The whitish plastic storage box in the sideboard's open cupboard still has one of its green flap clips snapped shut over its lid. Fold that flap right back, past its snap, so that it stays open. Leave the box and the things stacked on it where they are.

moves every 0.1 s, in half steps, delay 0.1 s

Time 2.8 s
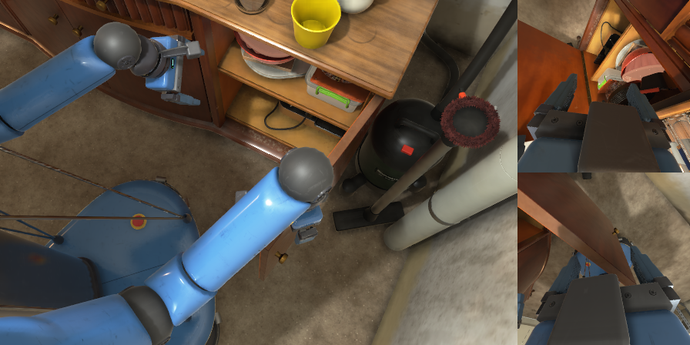C572 R517709298500600500530500405094e457675251 L469715373544586524509469595094e373670320

hold
R499484496504500494500 L505494496506504504500
R495460491510500486500 L514486491515508512500
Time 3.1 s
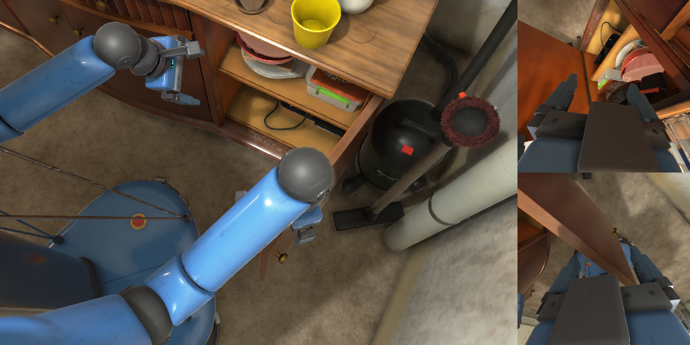C572 R517707298502600501530501405094e457675250 L469714372543587525510467594094e373670321

R483450478513500478500 L521478488523512515500
R470452464518500474500 L524474485528514517500
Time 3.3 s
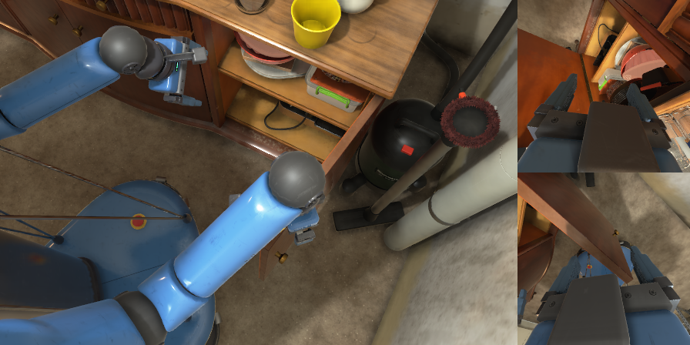C572 R515702296510599506530503405094e452676246 L471712371539587531517460590094e373672327

R457466454519500472500 L524474485528514519500
R450484446521500471500 L526474484527516520500
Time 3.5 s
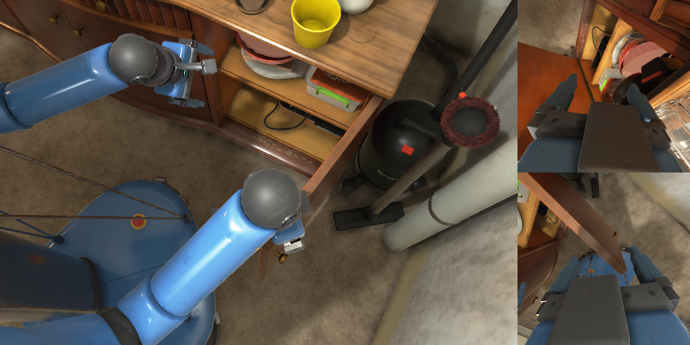C572 R510697291521597514531507405094e443678239 L474709369535585539525452584094e376673333

R446498441518500474500 L526474484527516520500
R442508436512500481500 L526472484528516519500
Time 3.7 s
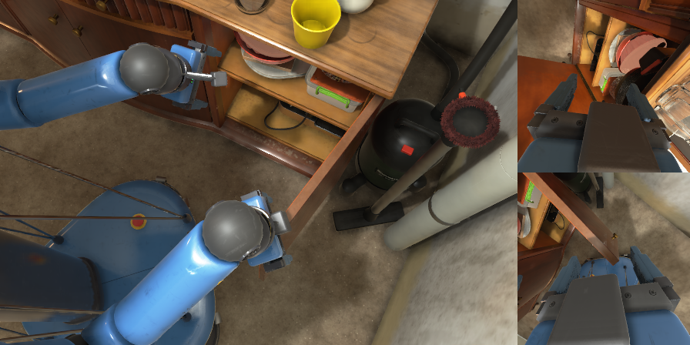C572 R505697284530593521532511406094e429678229 L477706367531584545534446577094e381675337

R444516442507500489500 L524474485525514516500
R453518453 L521480488521512516500
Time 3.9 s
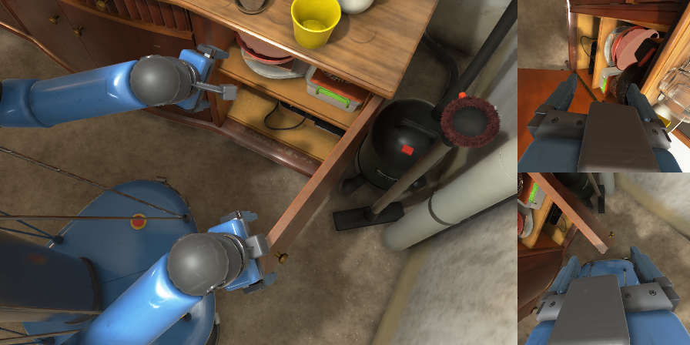C572 R500698279534591523532512406094e423676224 L479704366529581551540442571094e384676338

R470514471 L514486493514508510500
R489506487 L508494497506502504500
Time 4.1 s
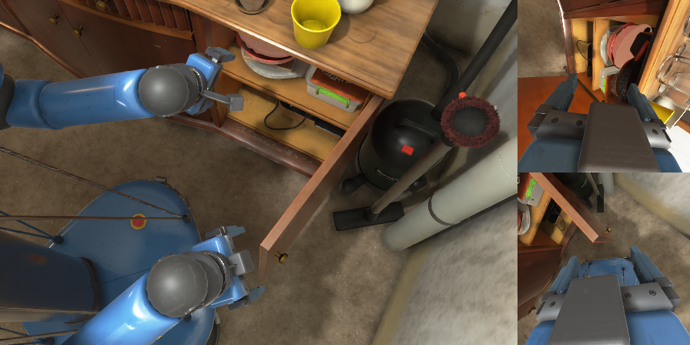C572 R495700274535590524532512406094e413673218 L481702365527579555546439564094e388677339

L502500499
hold
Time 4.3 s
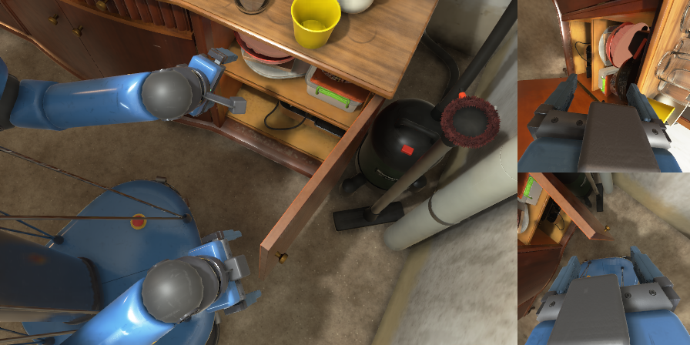C572 R494700273535591524532512406094e411672217 L482701365526578556547439563094e390677340

hold
R498500501
hold
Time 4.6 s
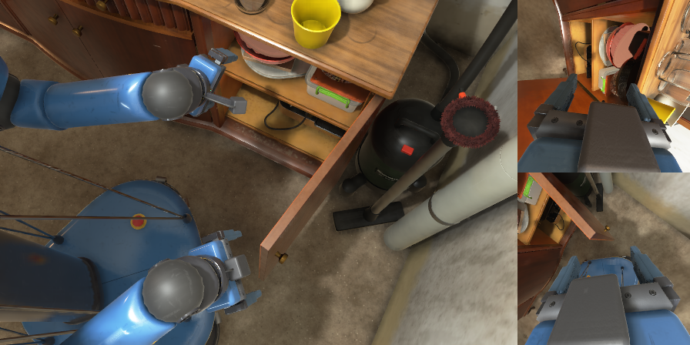C572 R494700273535591524532512406094e411672217 L482701365526578556547439564094e390677340

R500504500 L500504500
R500512500e500512500 L500512500e498512501
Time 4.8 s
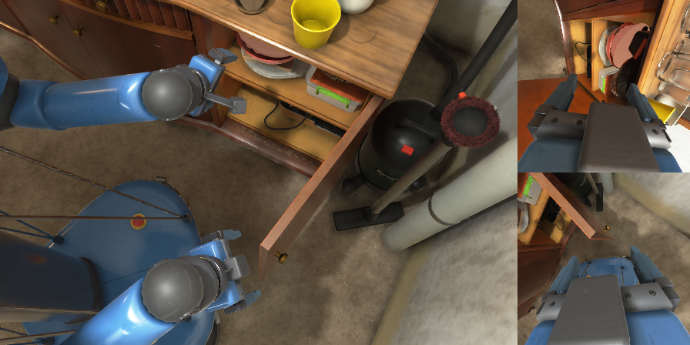C572 R494700273535591524532512406094e411672217 L482701364526578556547439564094e390677340

R500522500e500524500 L500520500e498524501
R500528500e500532500 L500528500e500532500
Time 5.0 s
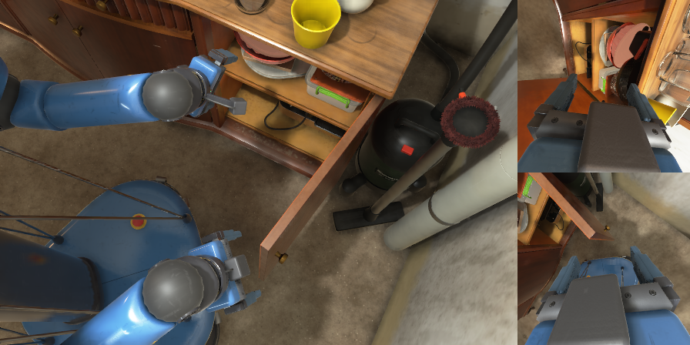C572 R494702273535591524532512406094e411673217 L482703364526578556547439564094e390678340

R500534500e500536500 L500534500e500536500
R500540500e500540500 L500542500e498540501
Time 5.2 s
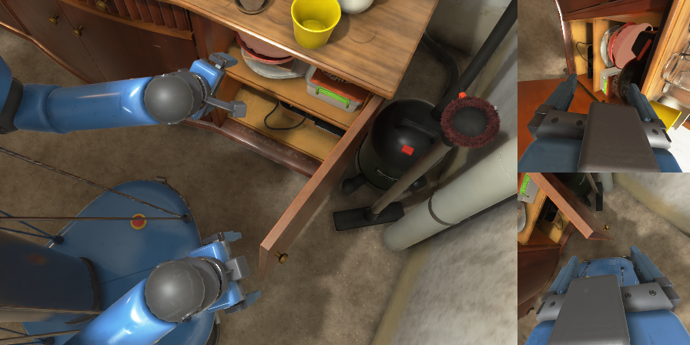C572 R494706273535591524532512406094e411679217 L482707364526578556547439564094e390683340

R500548500e497540499 L500548500e496540500
R500548500e497538497 L500548500e496538500
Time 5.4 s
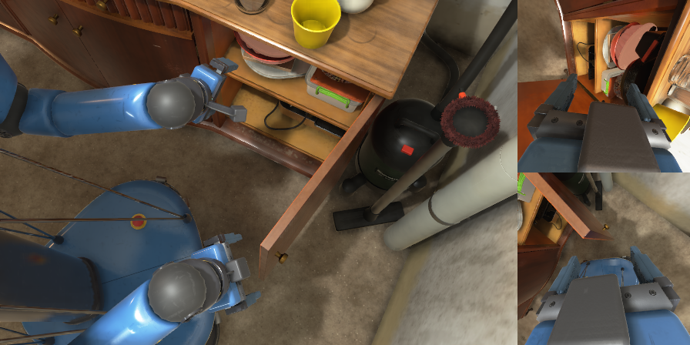C572 R494711273535591524532512406094e411683217 L482712364526578556547439564094e389688340

R500542500e497538499 L500542500e498538501
R500536500e500538500 L500538500e500538500
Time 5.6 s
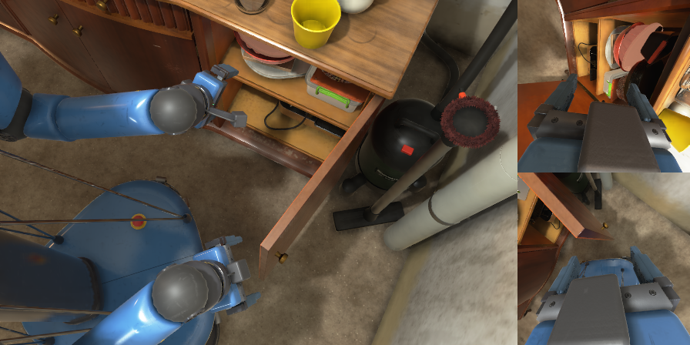C572 R494717273535591524532512406094e410687216 L482718365526578556547439564094e389692340

R500538500e500538500 L500538500e500538500
R500536500e500538500 L500536500e500538500
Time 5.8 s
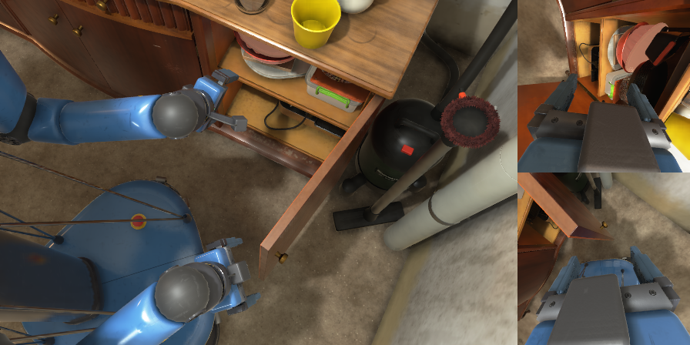C572 R494721273535591524532512406094e410692216 L482722365526578556547439564094e389696340

R500538500e500538500 L500536500e498538501
R500536500e500538500 L500536500e500538500
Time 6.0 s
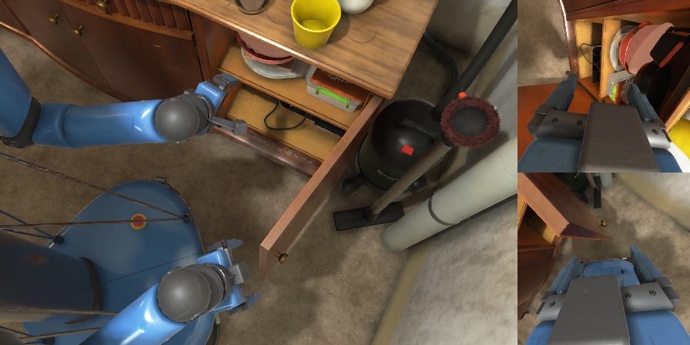C572 R494725273535591524532512406094e410696216 L482726365526578556547439564094e389701340

R500536500e500540500 L500536500e500538500
R500536500e500540500 L500536500e500540500
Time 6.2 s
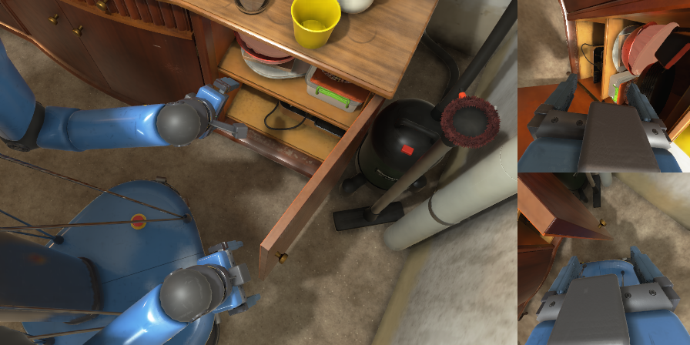C572 R494729273535591524532512406094e410700216 L482730365526578556547439564094e389705340

R500540500e500540500 L500540500e498540501
R500538500e500540500 L500540500e498540501
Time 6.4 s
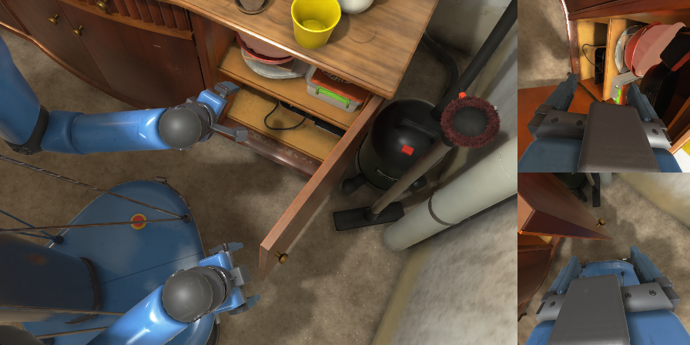C572 R494734273535591524532512406094e410705216 L482735365526578556547439564094e389709340

R500536500e500540500 L500538500e500540500
R500540500e500540500 L500538500e500540500
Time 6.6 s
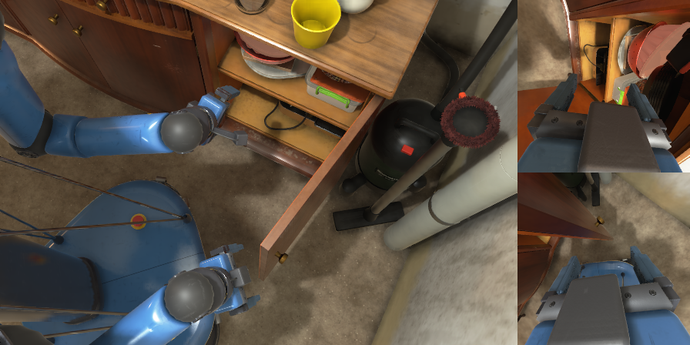C572 R494738273535591524532512406094e410709216 L482739365526578556547439564094e389714340

R500540500e500540500 L500538500e500540500
R500538500e500540500 L500538500e500540500
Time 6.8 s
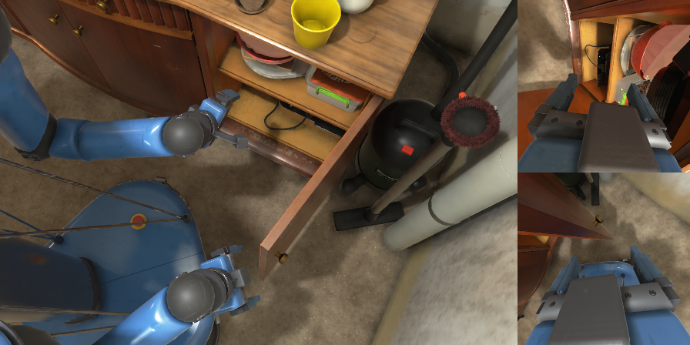C572 R494743273535591524532512406094e410714216 L482744365526578556547439564094e389718340

R500538500e500540500 L500540500e498540501
R500540500e500540500 L500540500e498540501
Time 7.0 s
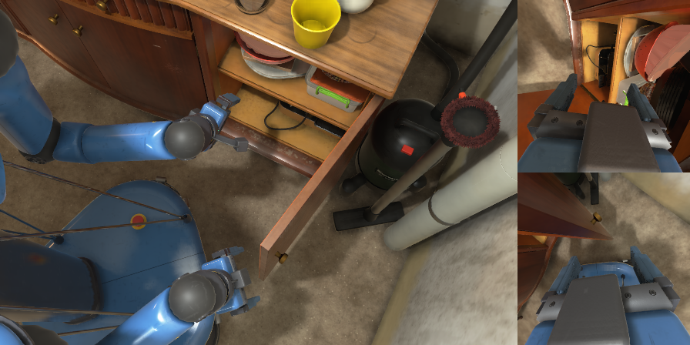C572 R494747273535591524532512406094e410718216 L482748365526578556547439564094e389723340

R500538500e500540500 L500538500e500540500
R500538500e500540500 L500538500e500540500
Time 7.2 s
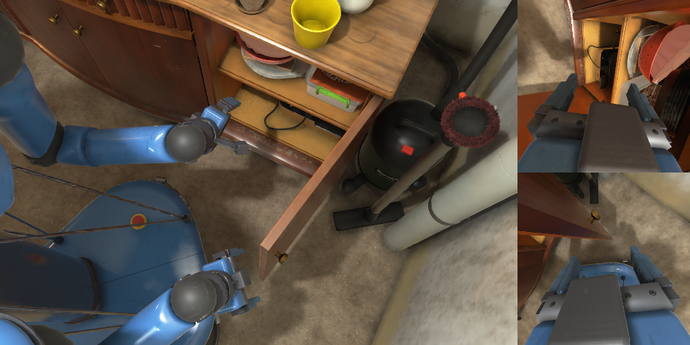C572 R494752273535591524532512406094e410723216 L482753365526578556547439564094e389727340

R500538500e500540500 L500538500e500540500
R500540500e499540498 L500540500e498540501
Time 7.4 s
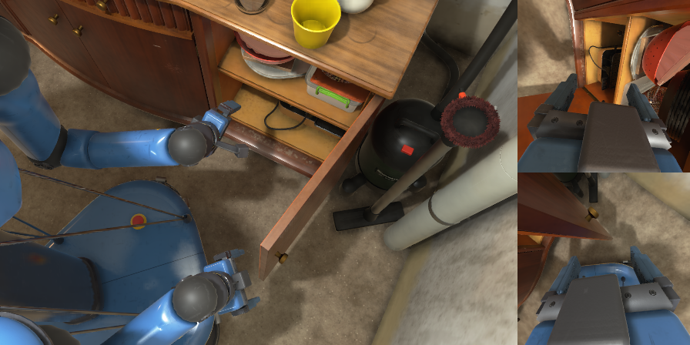C572 R494756273535591524532512406094e411727216 L482757365526578556547439564094e389732340

R500538500e500540500 L500538500e500540500
R500538500e500540500 L500538500e500540500
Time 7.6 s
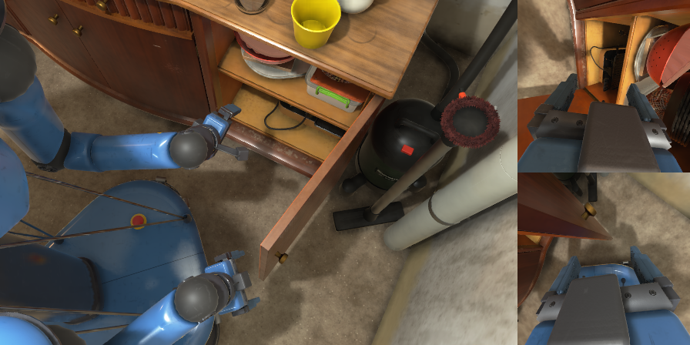C572 R494760273535591524532512406094e410731216 L482761365526578556547439564094e389736340

R500538500e500540500 L500538500e500540500
R500540500e499540498 L500540500e498540501
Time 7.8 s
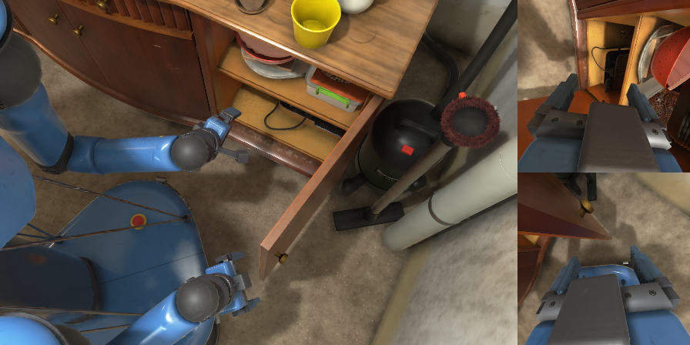C572 R494765273535591524532512406094e411736216 L482766365526578556547439564094e389741340

R500540500e500540500 L500540500e498540501
R500536500e500540500 L500536500e500540500
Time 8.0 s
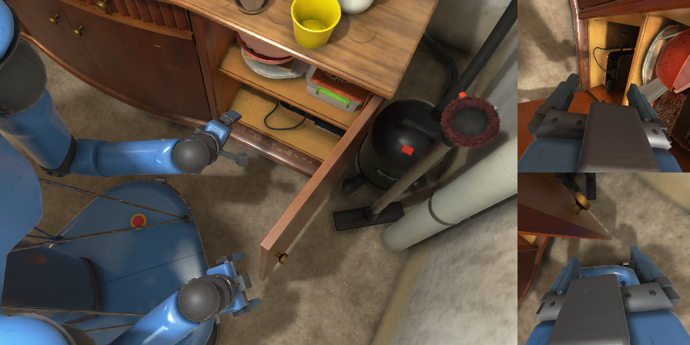C572 R494769273535591524532512406094e411740216 L482770365526578556547439564094e389745340

R500528500e503540501 L500528500e502540499
R500520500e503532501 L500520500e502532499
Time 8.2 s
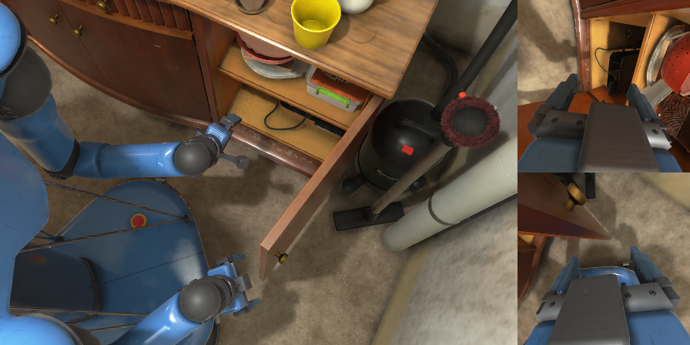C572 R494772273535591524532512406094e411743216 L482773365526578556547439564094e389747340

R500512500e502518499 L500512500e500518500
hold
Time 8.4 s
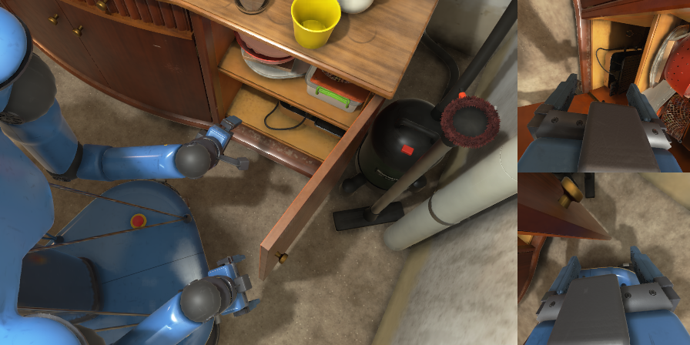C572 R494775273535591524532512406094e411747217 L482776365526578556547439564094e390752340

R500502500
hold
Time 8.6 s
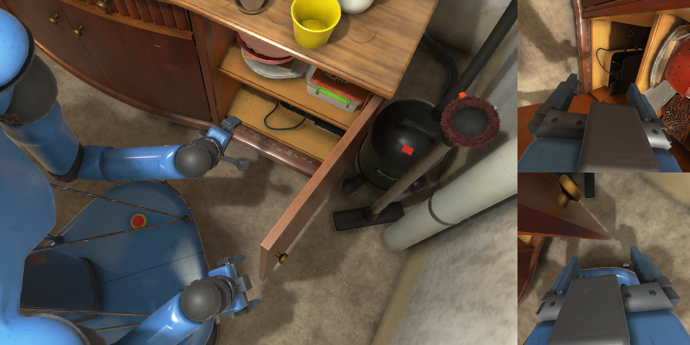C572 R494775273535591524532512406094e411747217 L482776365526578556547439564094e390752340

hold
L502500499503502501500
L513498501508506505500
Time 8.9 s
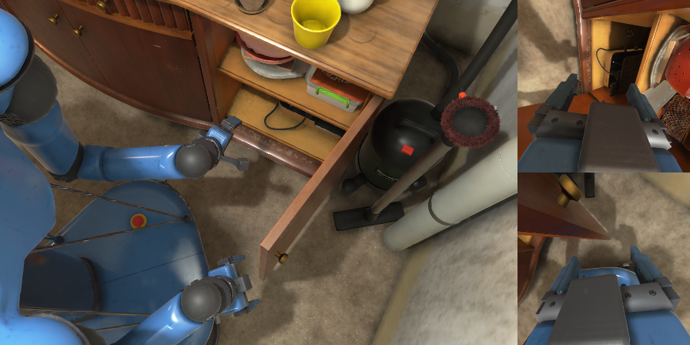C572 R494775273535591524532512406094e411747217 L482776365526578556547438563094e390752340

L527494505517508511500
L539492507523512515500
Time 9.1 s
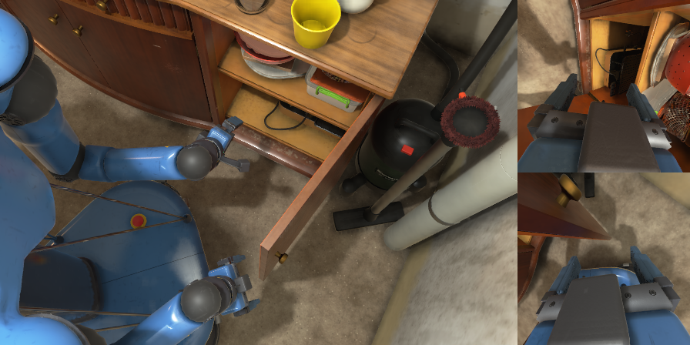C572 R494775273535591524532512406094e411747217 L484776365526576559550437559094e394752340

L543492507526516518500
L546492509528516519500
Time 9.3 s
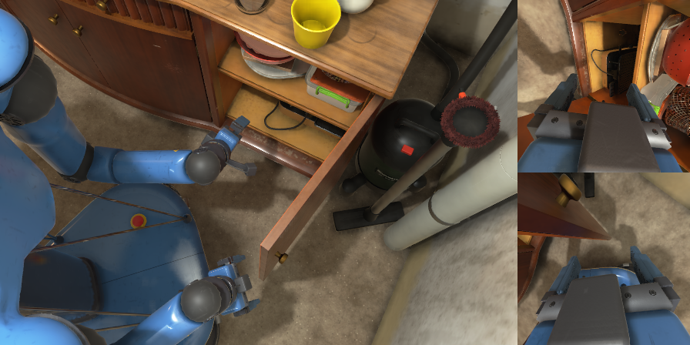C572 R494775273535591524532512406094e411747217 L488775366524572565557435550094e399753339

L546490509528514519500
L546490509528516519500
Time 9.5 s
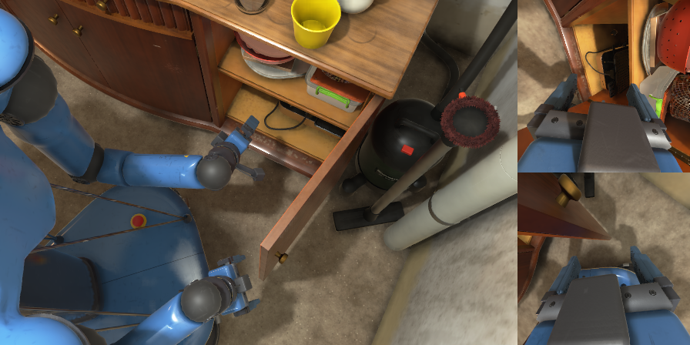C572 R494775273535591524532512406094e411747217 L492774367523568570563435542094e402753339

L547490511528516519500
L548490510526516518500
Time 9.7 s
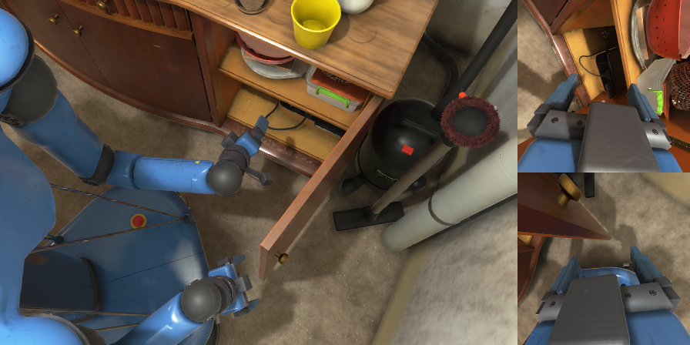C572 R494775273535591524532512406094e411747217 L499773368522560577572437528094e410753337

L548490508526516518500
L548488508528516519500
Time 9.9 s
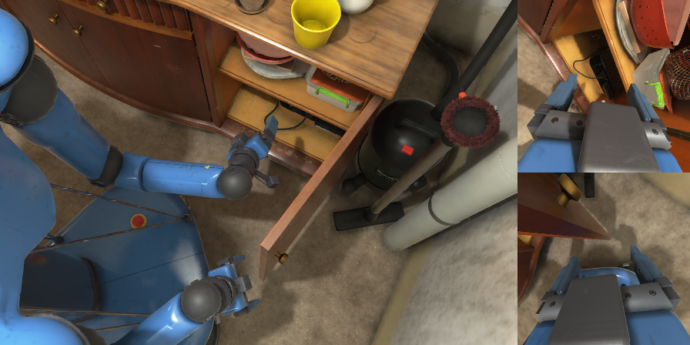C572 R494775273535591524532512406094e411747217 L504772369523553581578440517094e414753336

L547488511528516519500
L547490511528516517500
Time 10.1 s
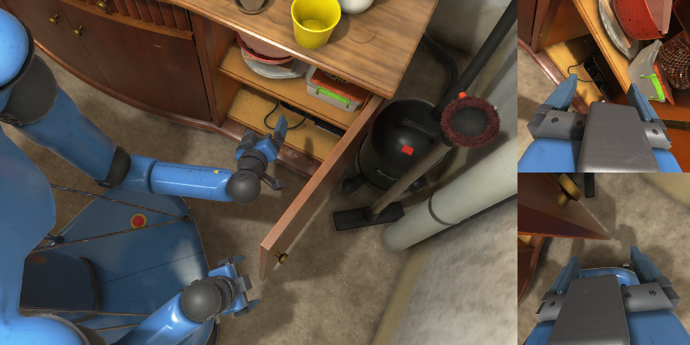C572 R494775273535591524532512406094e411747217 L510770370524546586583445506094e418752335

L547492511528516517500
L549490512528516519500
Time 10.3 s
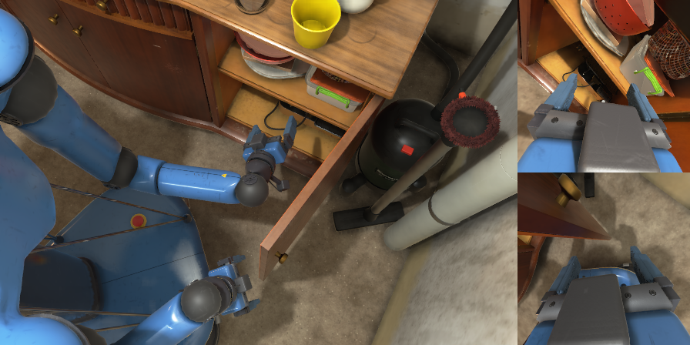C572 R494775273535591524532512406094e411747217 L515769371527538589587451495094e422752335

L549490512528516519500
L547492511528516517500
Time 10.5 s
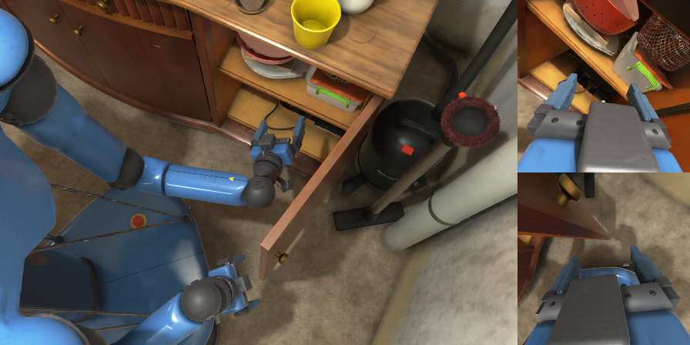C572 R494775273535591524532512406094e411747217 L519769372528532590589457487094e424751335

L547492512526516518500
L547492512527516520500
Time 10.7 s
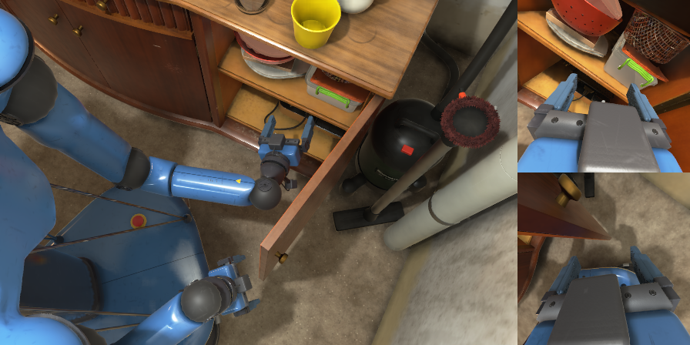C572 R494775273535591524532512406094e411747217 L526768374533522592591468475094e428750334

L550490514528516519500
L548492514528516517500
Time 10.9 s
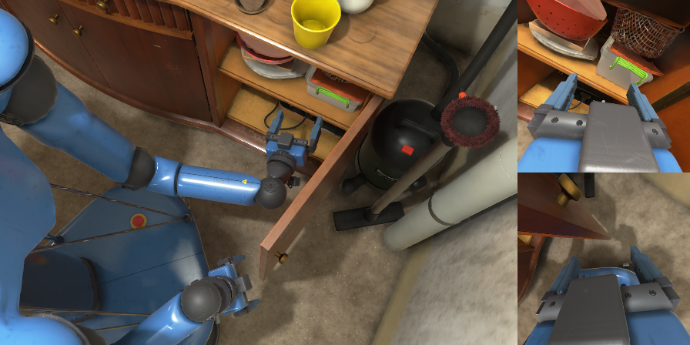C572 R494775273535591524532512406094e411747217 L531767375537515592592478467094e432749334

L545492513526514518500
L538494511523512515500
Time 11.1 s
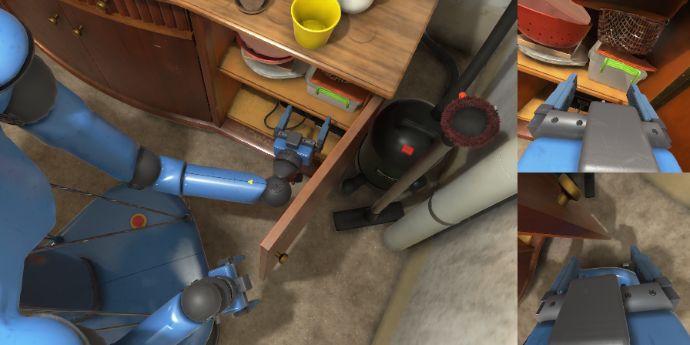C572 R494775273535591524532512406094e411747217 L536766377541508591591489460094e435748334

L529496510517510511500
L515498505509506507500
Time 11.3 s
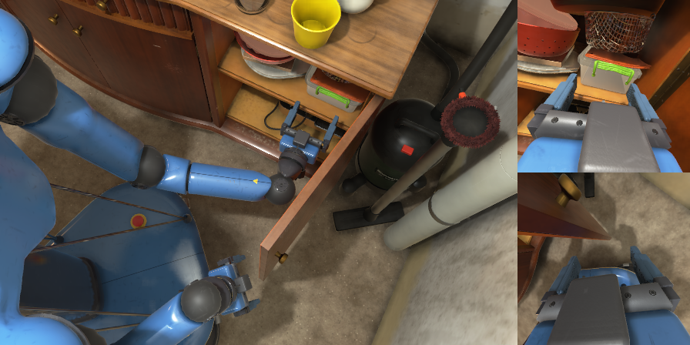C572 R494775273535591524532512406094e411747217 L540765378545503589589497455094e437748335

hold
L500500500
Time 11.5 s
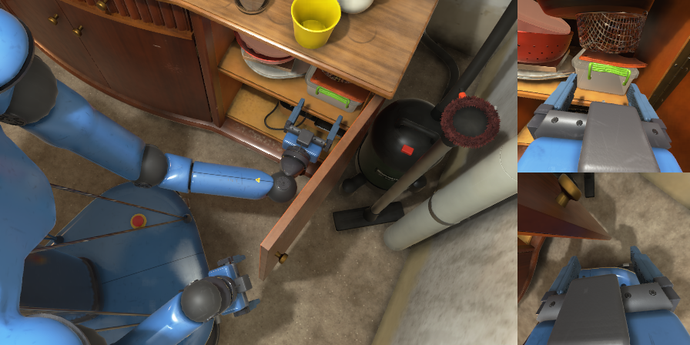C572 R494775273535591524532512406094e411747217 L542765379546502589589500454094e437748335

hold
L503500503502500499500
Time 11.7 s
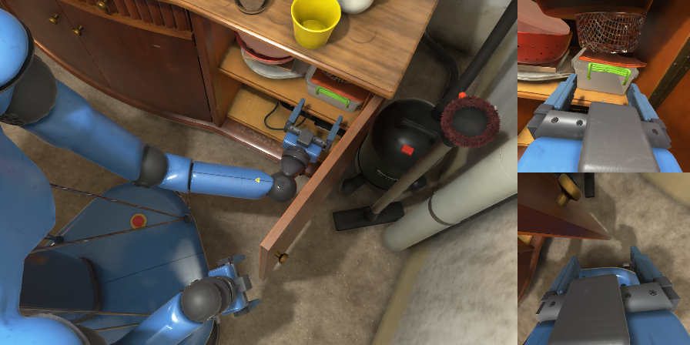C572 R494775273535591524532512406094e411747217 L542765379546502589589500454094e437748335

L520498514505502496500
L535496525509502495500
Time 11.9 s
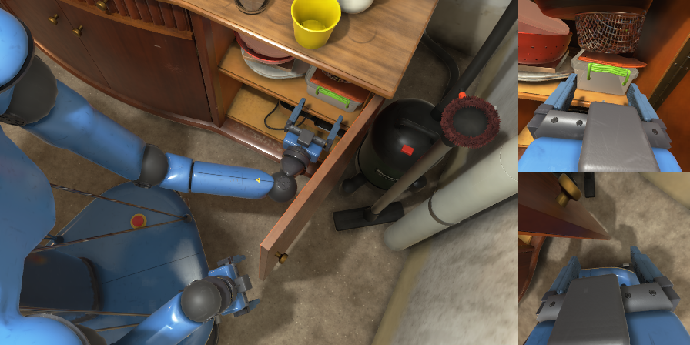C572 R494775273535591524532512406094e411747217 L544765380547500588588500453094e439747335

L531496527509500495500
L518500525
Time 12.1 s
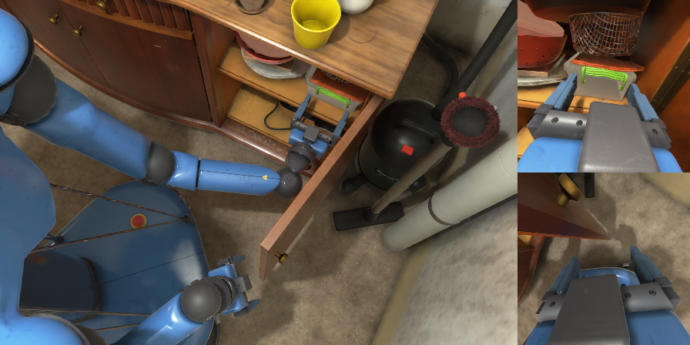C572 R494775273535591524532512406094e411747217 L548765383547495588588500453094e443745336

L511500524502500499500
L509498520
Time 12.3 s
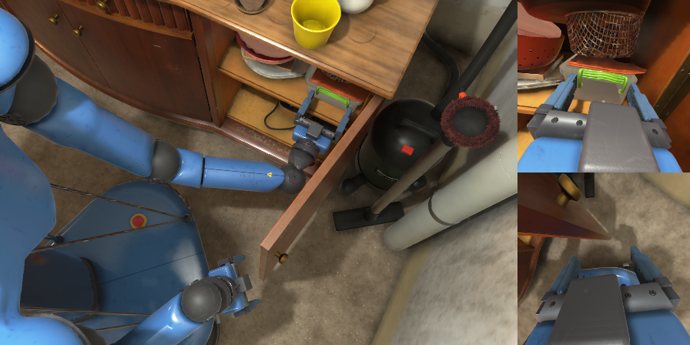C572 R494775273535591524532512406094e411747217 L549765386547495588588500453094e445744337

hold
L501500502
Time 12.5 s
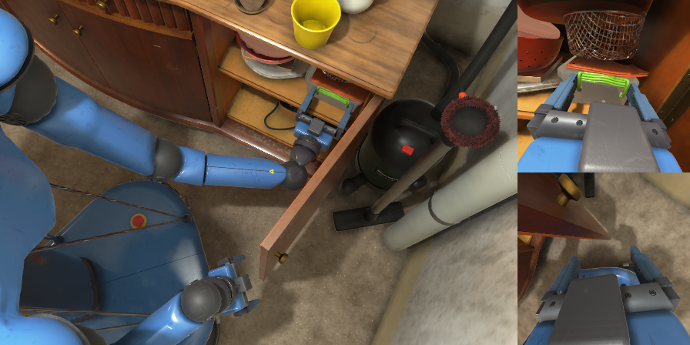C572 R494775273535591524532512406094e411747217 L549764387547494588588500453094e446744337

L500500500500500500482
hold
hold
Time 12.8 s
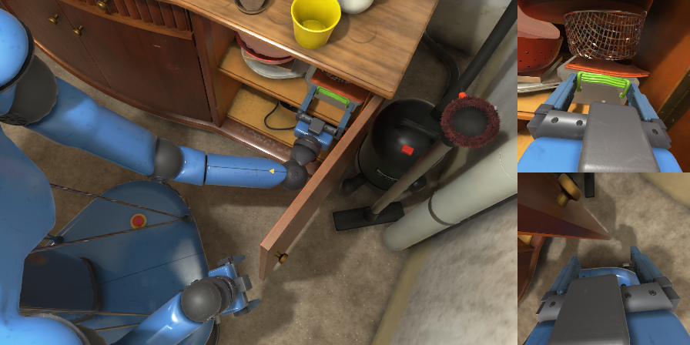C572 R494775273535591524532512406094e411747217 L550764387547494588588500453094e446744337

hold
hold
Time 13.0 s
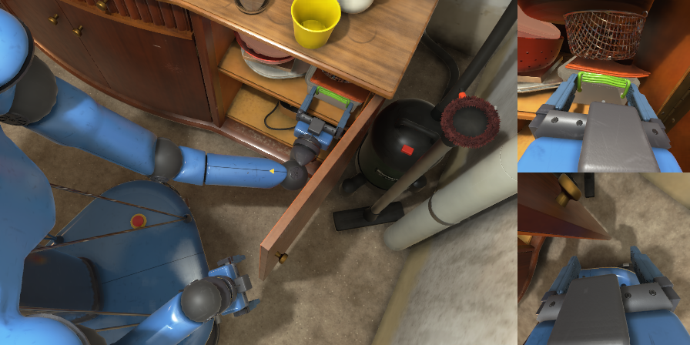C572 R494775273535591524532512406094e411747217 L549764387546494588589500454091e446744337

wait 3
L499510496
L498518494504502499500
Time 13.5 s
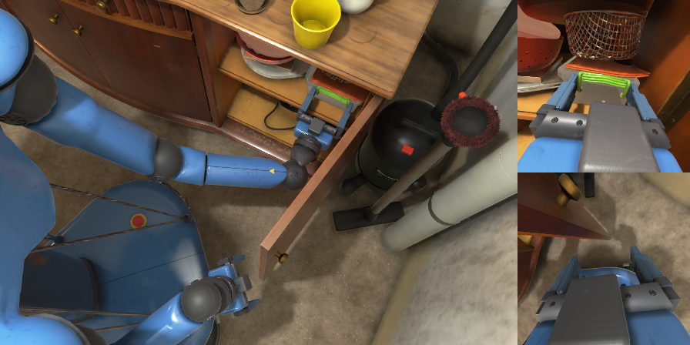C572 R494775273535591524532512406094e411747217 L549764387546494588589500454090e446744337

L497526492508500497500
L497532491509500495500
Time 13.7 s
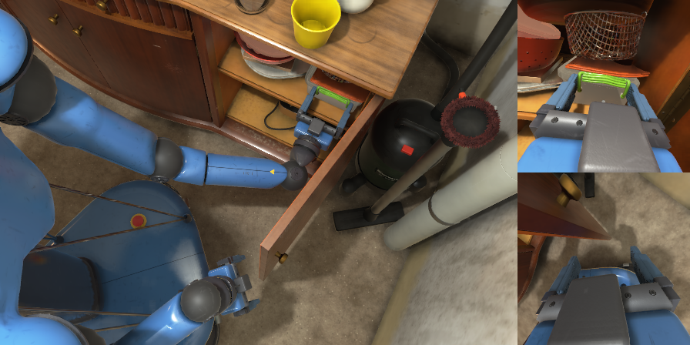C572 R494775273535591524532512406094e411747217 L549765387546490588589500454090e448743337

L494536489509500497500
L495532491508500497500
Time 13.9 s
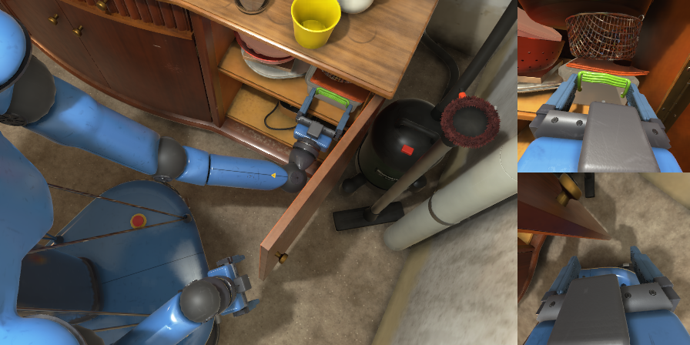C572 R494775273535591524532512406094e411747217 L549766386546483587589500454091e451741337

R501500502 L497528492504500499500
L497524491500502500500
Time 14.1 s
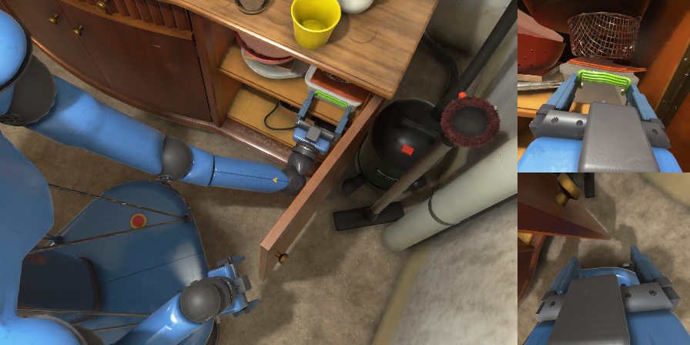C572 R494775273535591524532512406094e411747217 L548766385545477586589500454091e454739337

L498516494
L499508496495502504500
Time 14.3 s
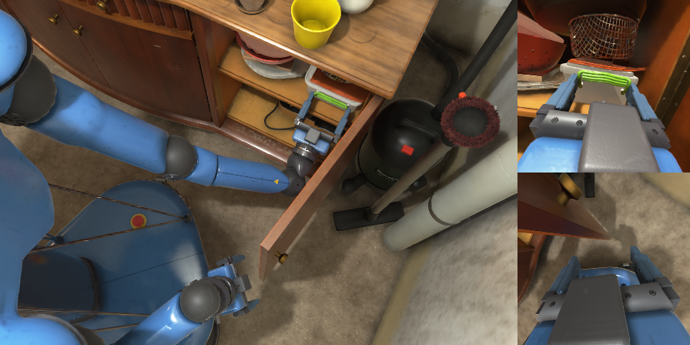C572 R494775273535591524532512406094e411747217 L548767385545475586589500454091e454739337

L499506496
hold
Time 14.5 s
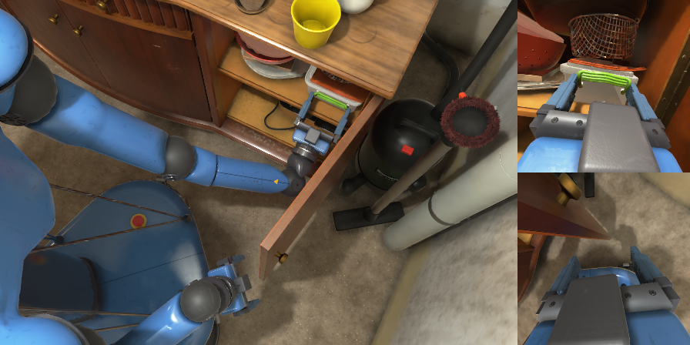C572 R494775273535591524532512406094e411747217 L548767385545476586589500454090e453740337

hold
L500500500500500500500
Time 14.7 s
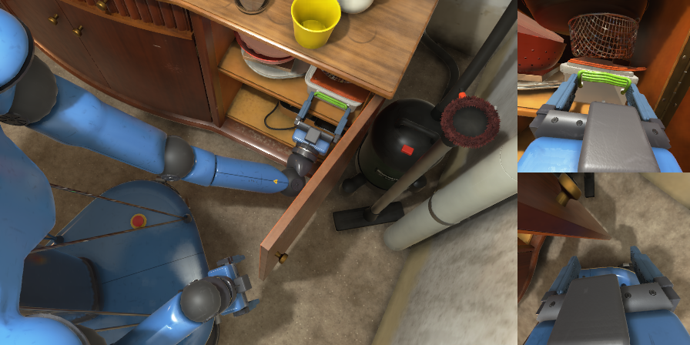C572 R494775273535591524532512406094e411747217 L548767385545476586589500454090e453740337

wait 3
L500500500500500500510
hold
L500498500
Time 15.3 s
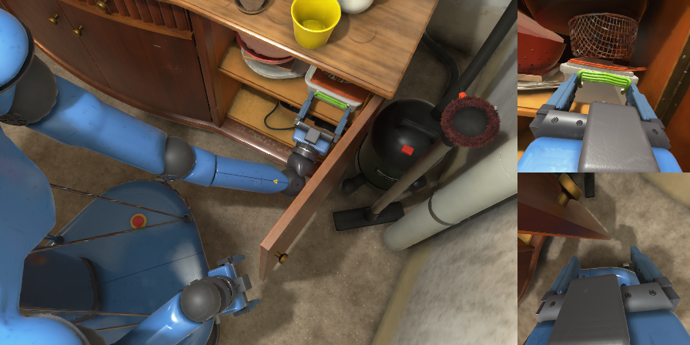C572 R494775274535591524532512406094e411747217 L548767385545476586589500454090e453740337

L499484498495500504500
L499464496491502505500
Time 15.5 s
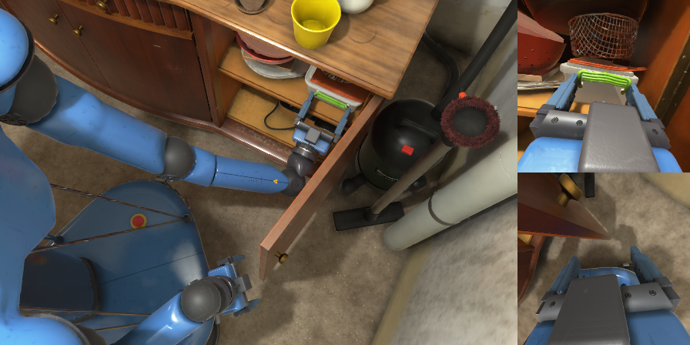C572 R494775274535591524532512406094e411747217 L548765385545478587589500454094e451741337

R499500498 L499454498491502505500
L503454503489500506472
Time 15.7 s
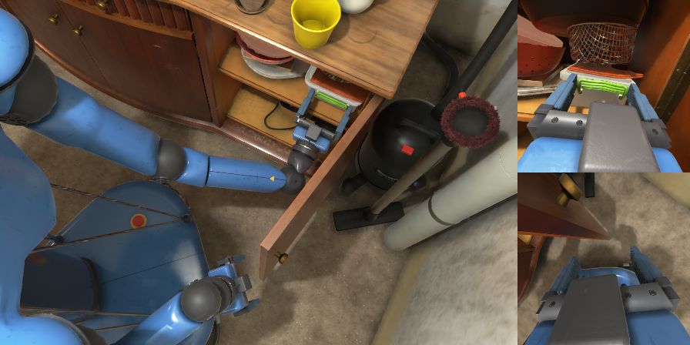C572 R494775273535591524532512406094e411747217 L548760385546482587588500453094e446744337

R500500500 L504468505489500504500
L501488504492500503500
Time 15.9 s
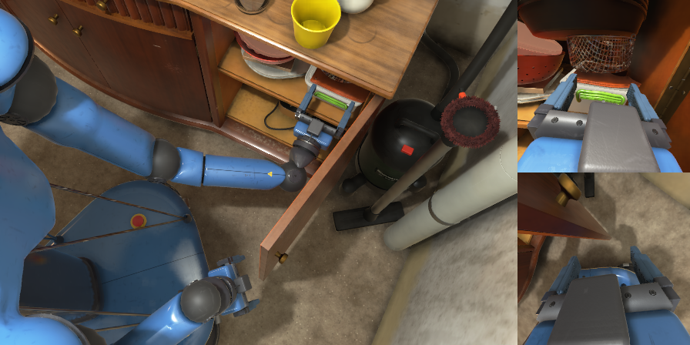C572 R494775273535591524532512406094e411747217 L549756386547487588588500453094e444745337

L501504504495500504500
L501514502495500504500
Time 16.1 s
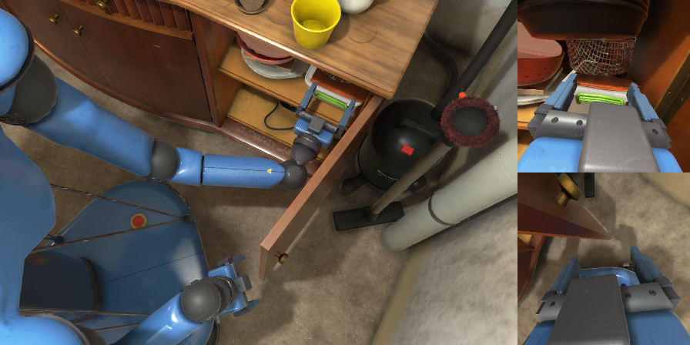C572 R494775273535591524532512406094e411747217 L549756386547489588588500453087e443745337

L495520493
L489526483498500501500
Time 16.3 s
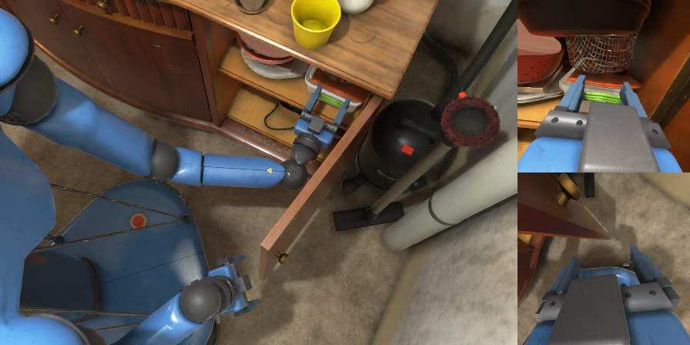C572 R494775273535591524532512406094e411747217 L549758385547491588588500453066e443745337

L489536483496500501500
L494538489
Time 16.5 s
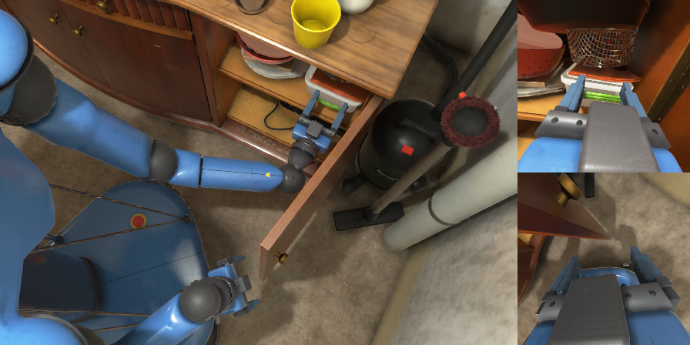C572 R494775273535591524532512406094e411747217 L547762383547492588588500453066e443745336

L499536496498500501500
L500532500498500501500
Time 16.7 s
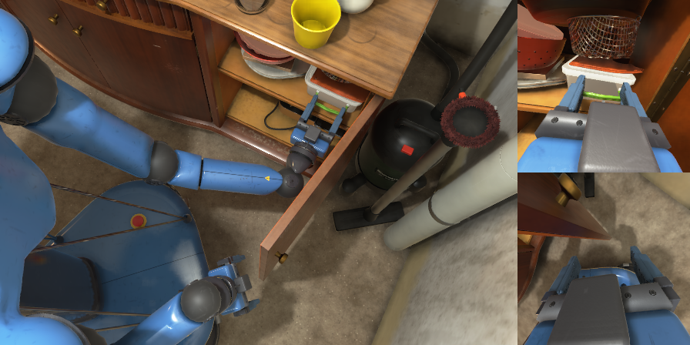C572 R494775274535591524532512406094e411747217 L547765382547493588588500453066e443745336

L502528506498500501500
L506524511496500501500
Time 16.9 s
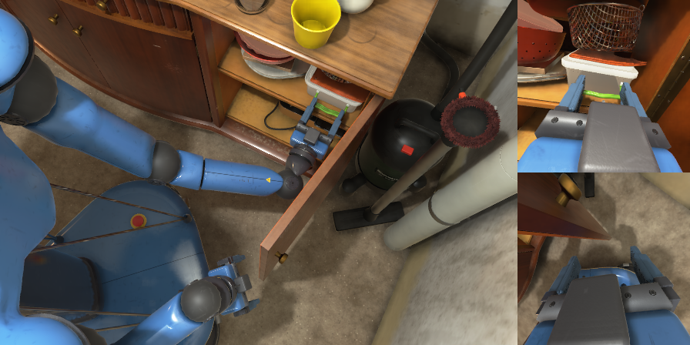C572 R494775273535591524532512406094e411747217 L547769383547493588588500453066e445744336

L507520512
L507516512499500503500
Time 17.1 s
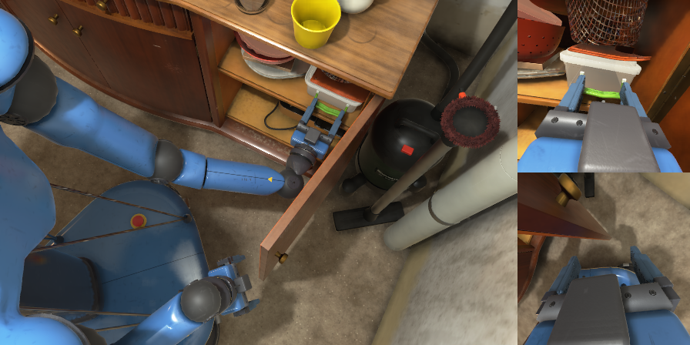C572 R494775273535591524532512406094e411747217 L548771384547495588588500453066e446744336

L506512511499500503500
L505508509496500501500
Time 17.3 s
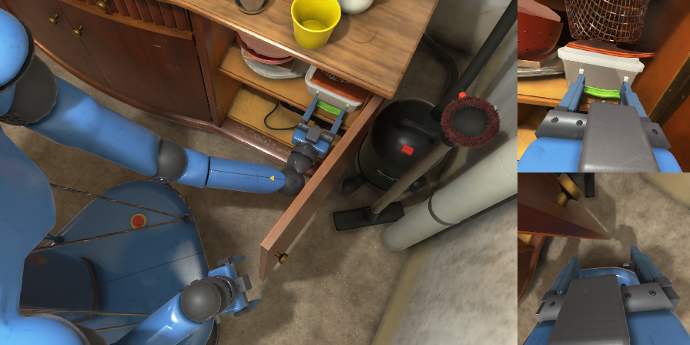C572 R494775273535591524532512406094e411747217 L549773385547495588588500453066e448743336

hold
hold
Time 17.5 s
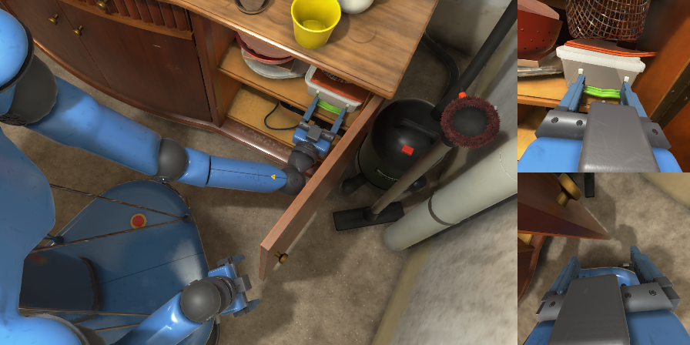C572 R494775273535591524532512406094e411747217 L549773386547496588588500453066e449742337

hold
L497494497498500501500
L492484490497500503524
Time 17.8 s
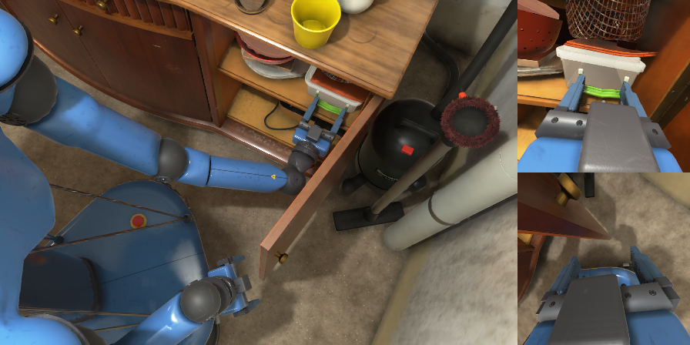C572 R494775273535591524532512406094e411747217 L549773386547496588588500453066e449742337

L479474472493500505500
L463470456489500504500
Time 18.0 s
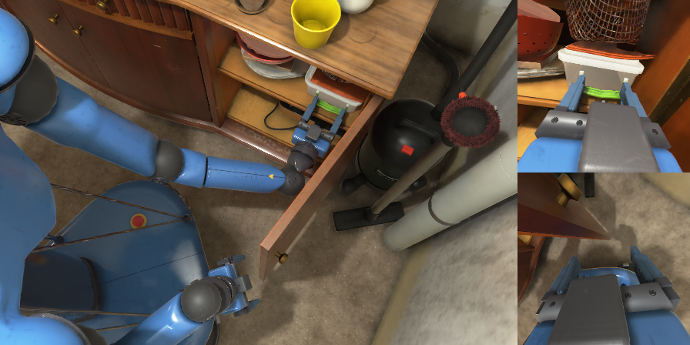C572 R494775274535591524532512406094e411747217 L547770383547500588588500453066e443745336

L442472451486500507500
L426476455486500507500
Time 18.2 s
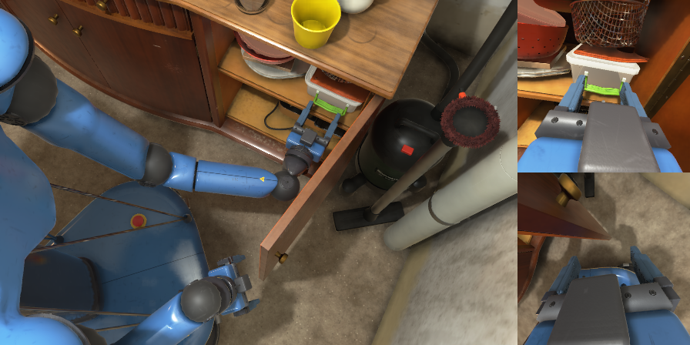C572 R494775273535591524532512406094e411747217 L543768379547504588588500453073e440747335

L424482468488500507500
L434488482489500506500
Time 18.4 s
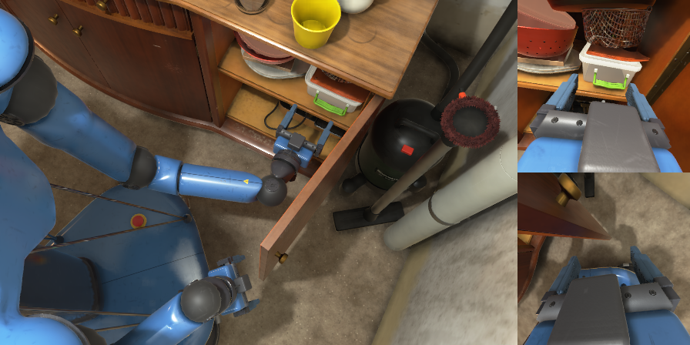C572 R494775273535591524532512406094e411747217 L532765373547512587588500453090e426751335

L461494493492498503500
L489498500498498501500
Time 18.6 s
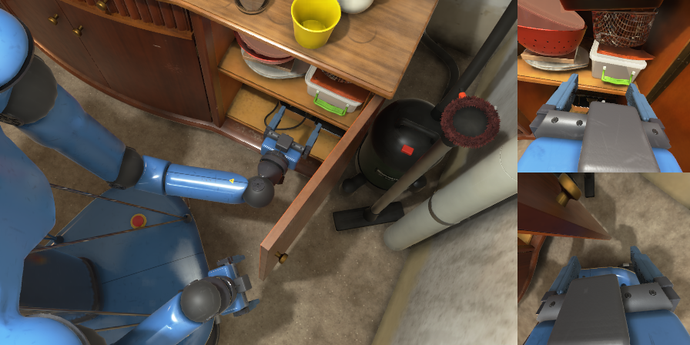C572 R494775273535591524532512406094e411747217 L527764372547516587588500453090e421752335

hold
hold
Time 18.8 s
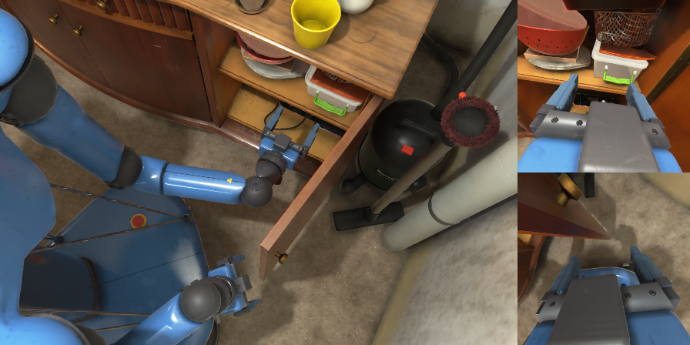C572 R494775273535591524532512406094e411747217 L527764372546516587588500453090e421752335

hold
hold
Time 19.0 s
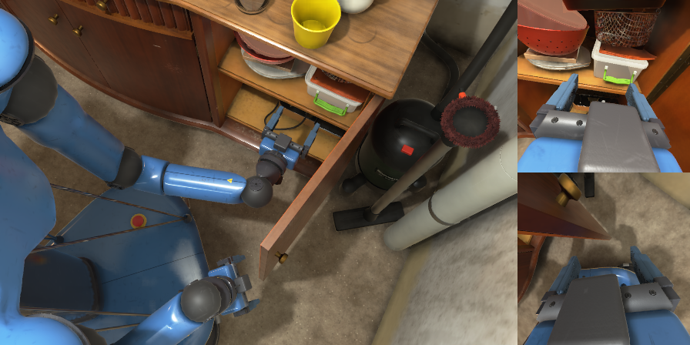C572 R494775273535591524532512406094e411747217 L527764373546516587588500453090e421752335

hold
hold
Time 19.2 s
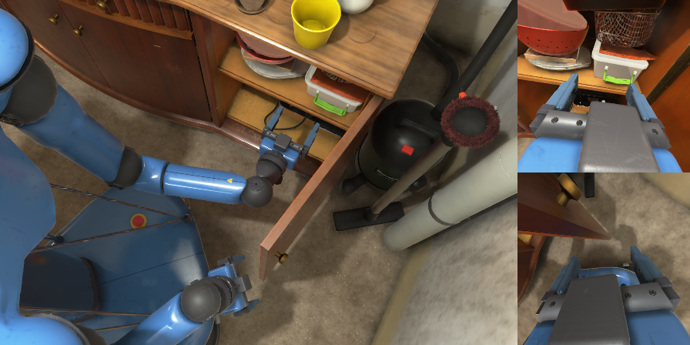C572 R494775273535591524532512406094e411747217 L527764373546516587588500453090e421752335

hold
hold
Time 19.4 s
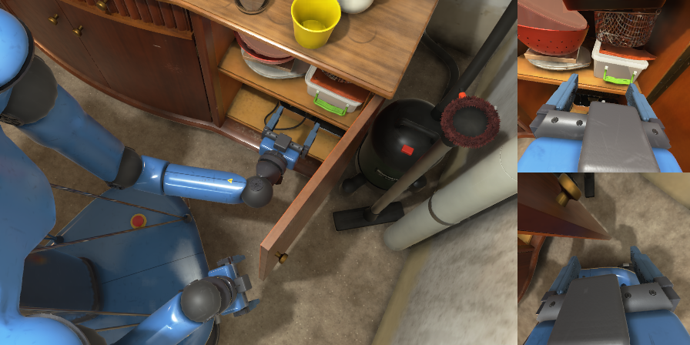C572 R494775273535591524532512406094e411747217 L527764373546516587588500453090e421752335

hold
hold
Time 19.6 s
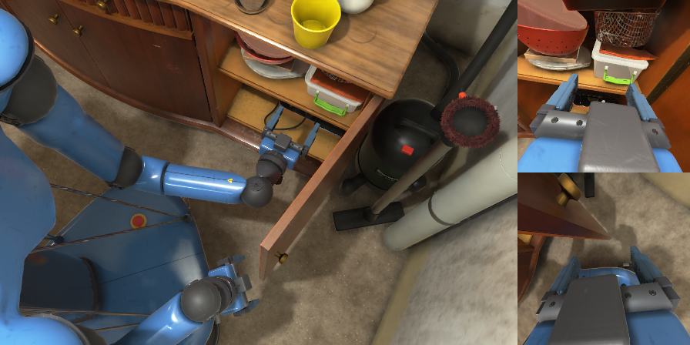C572 R494775273535591524532512406094e411747217 L527764373546515587588500453090e421752335

done
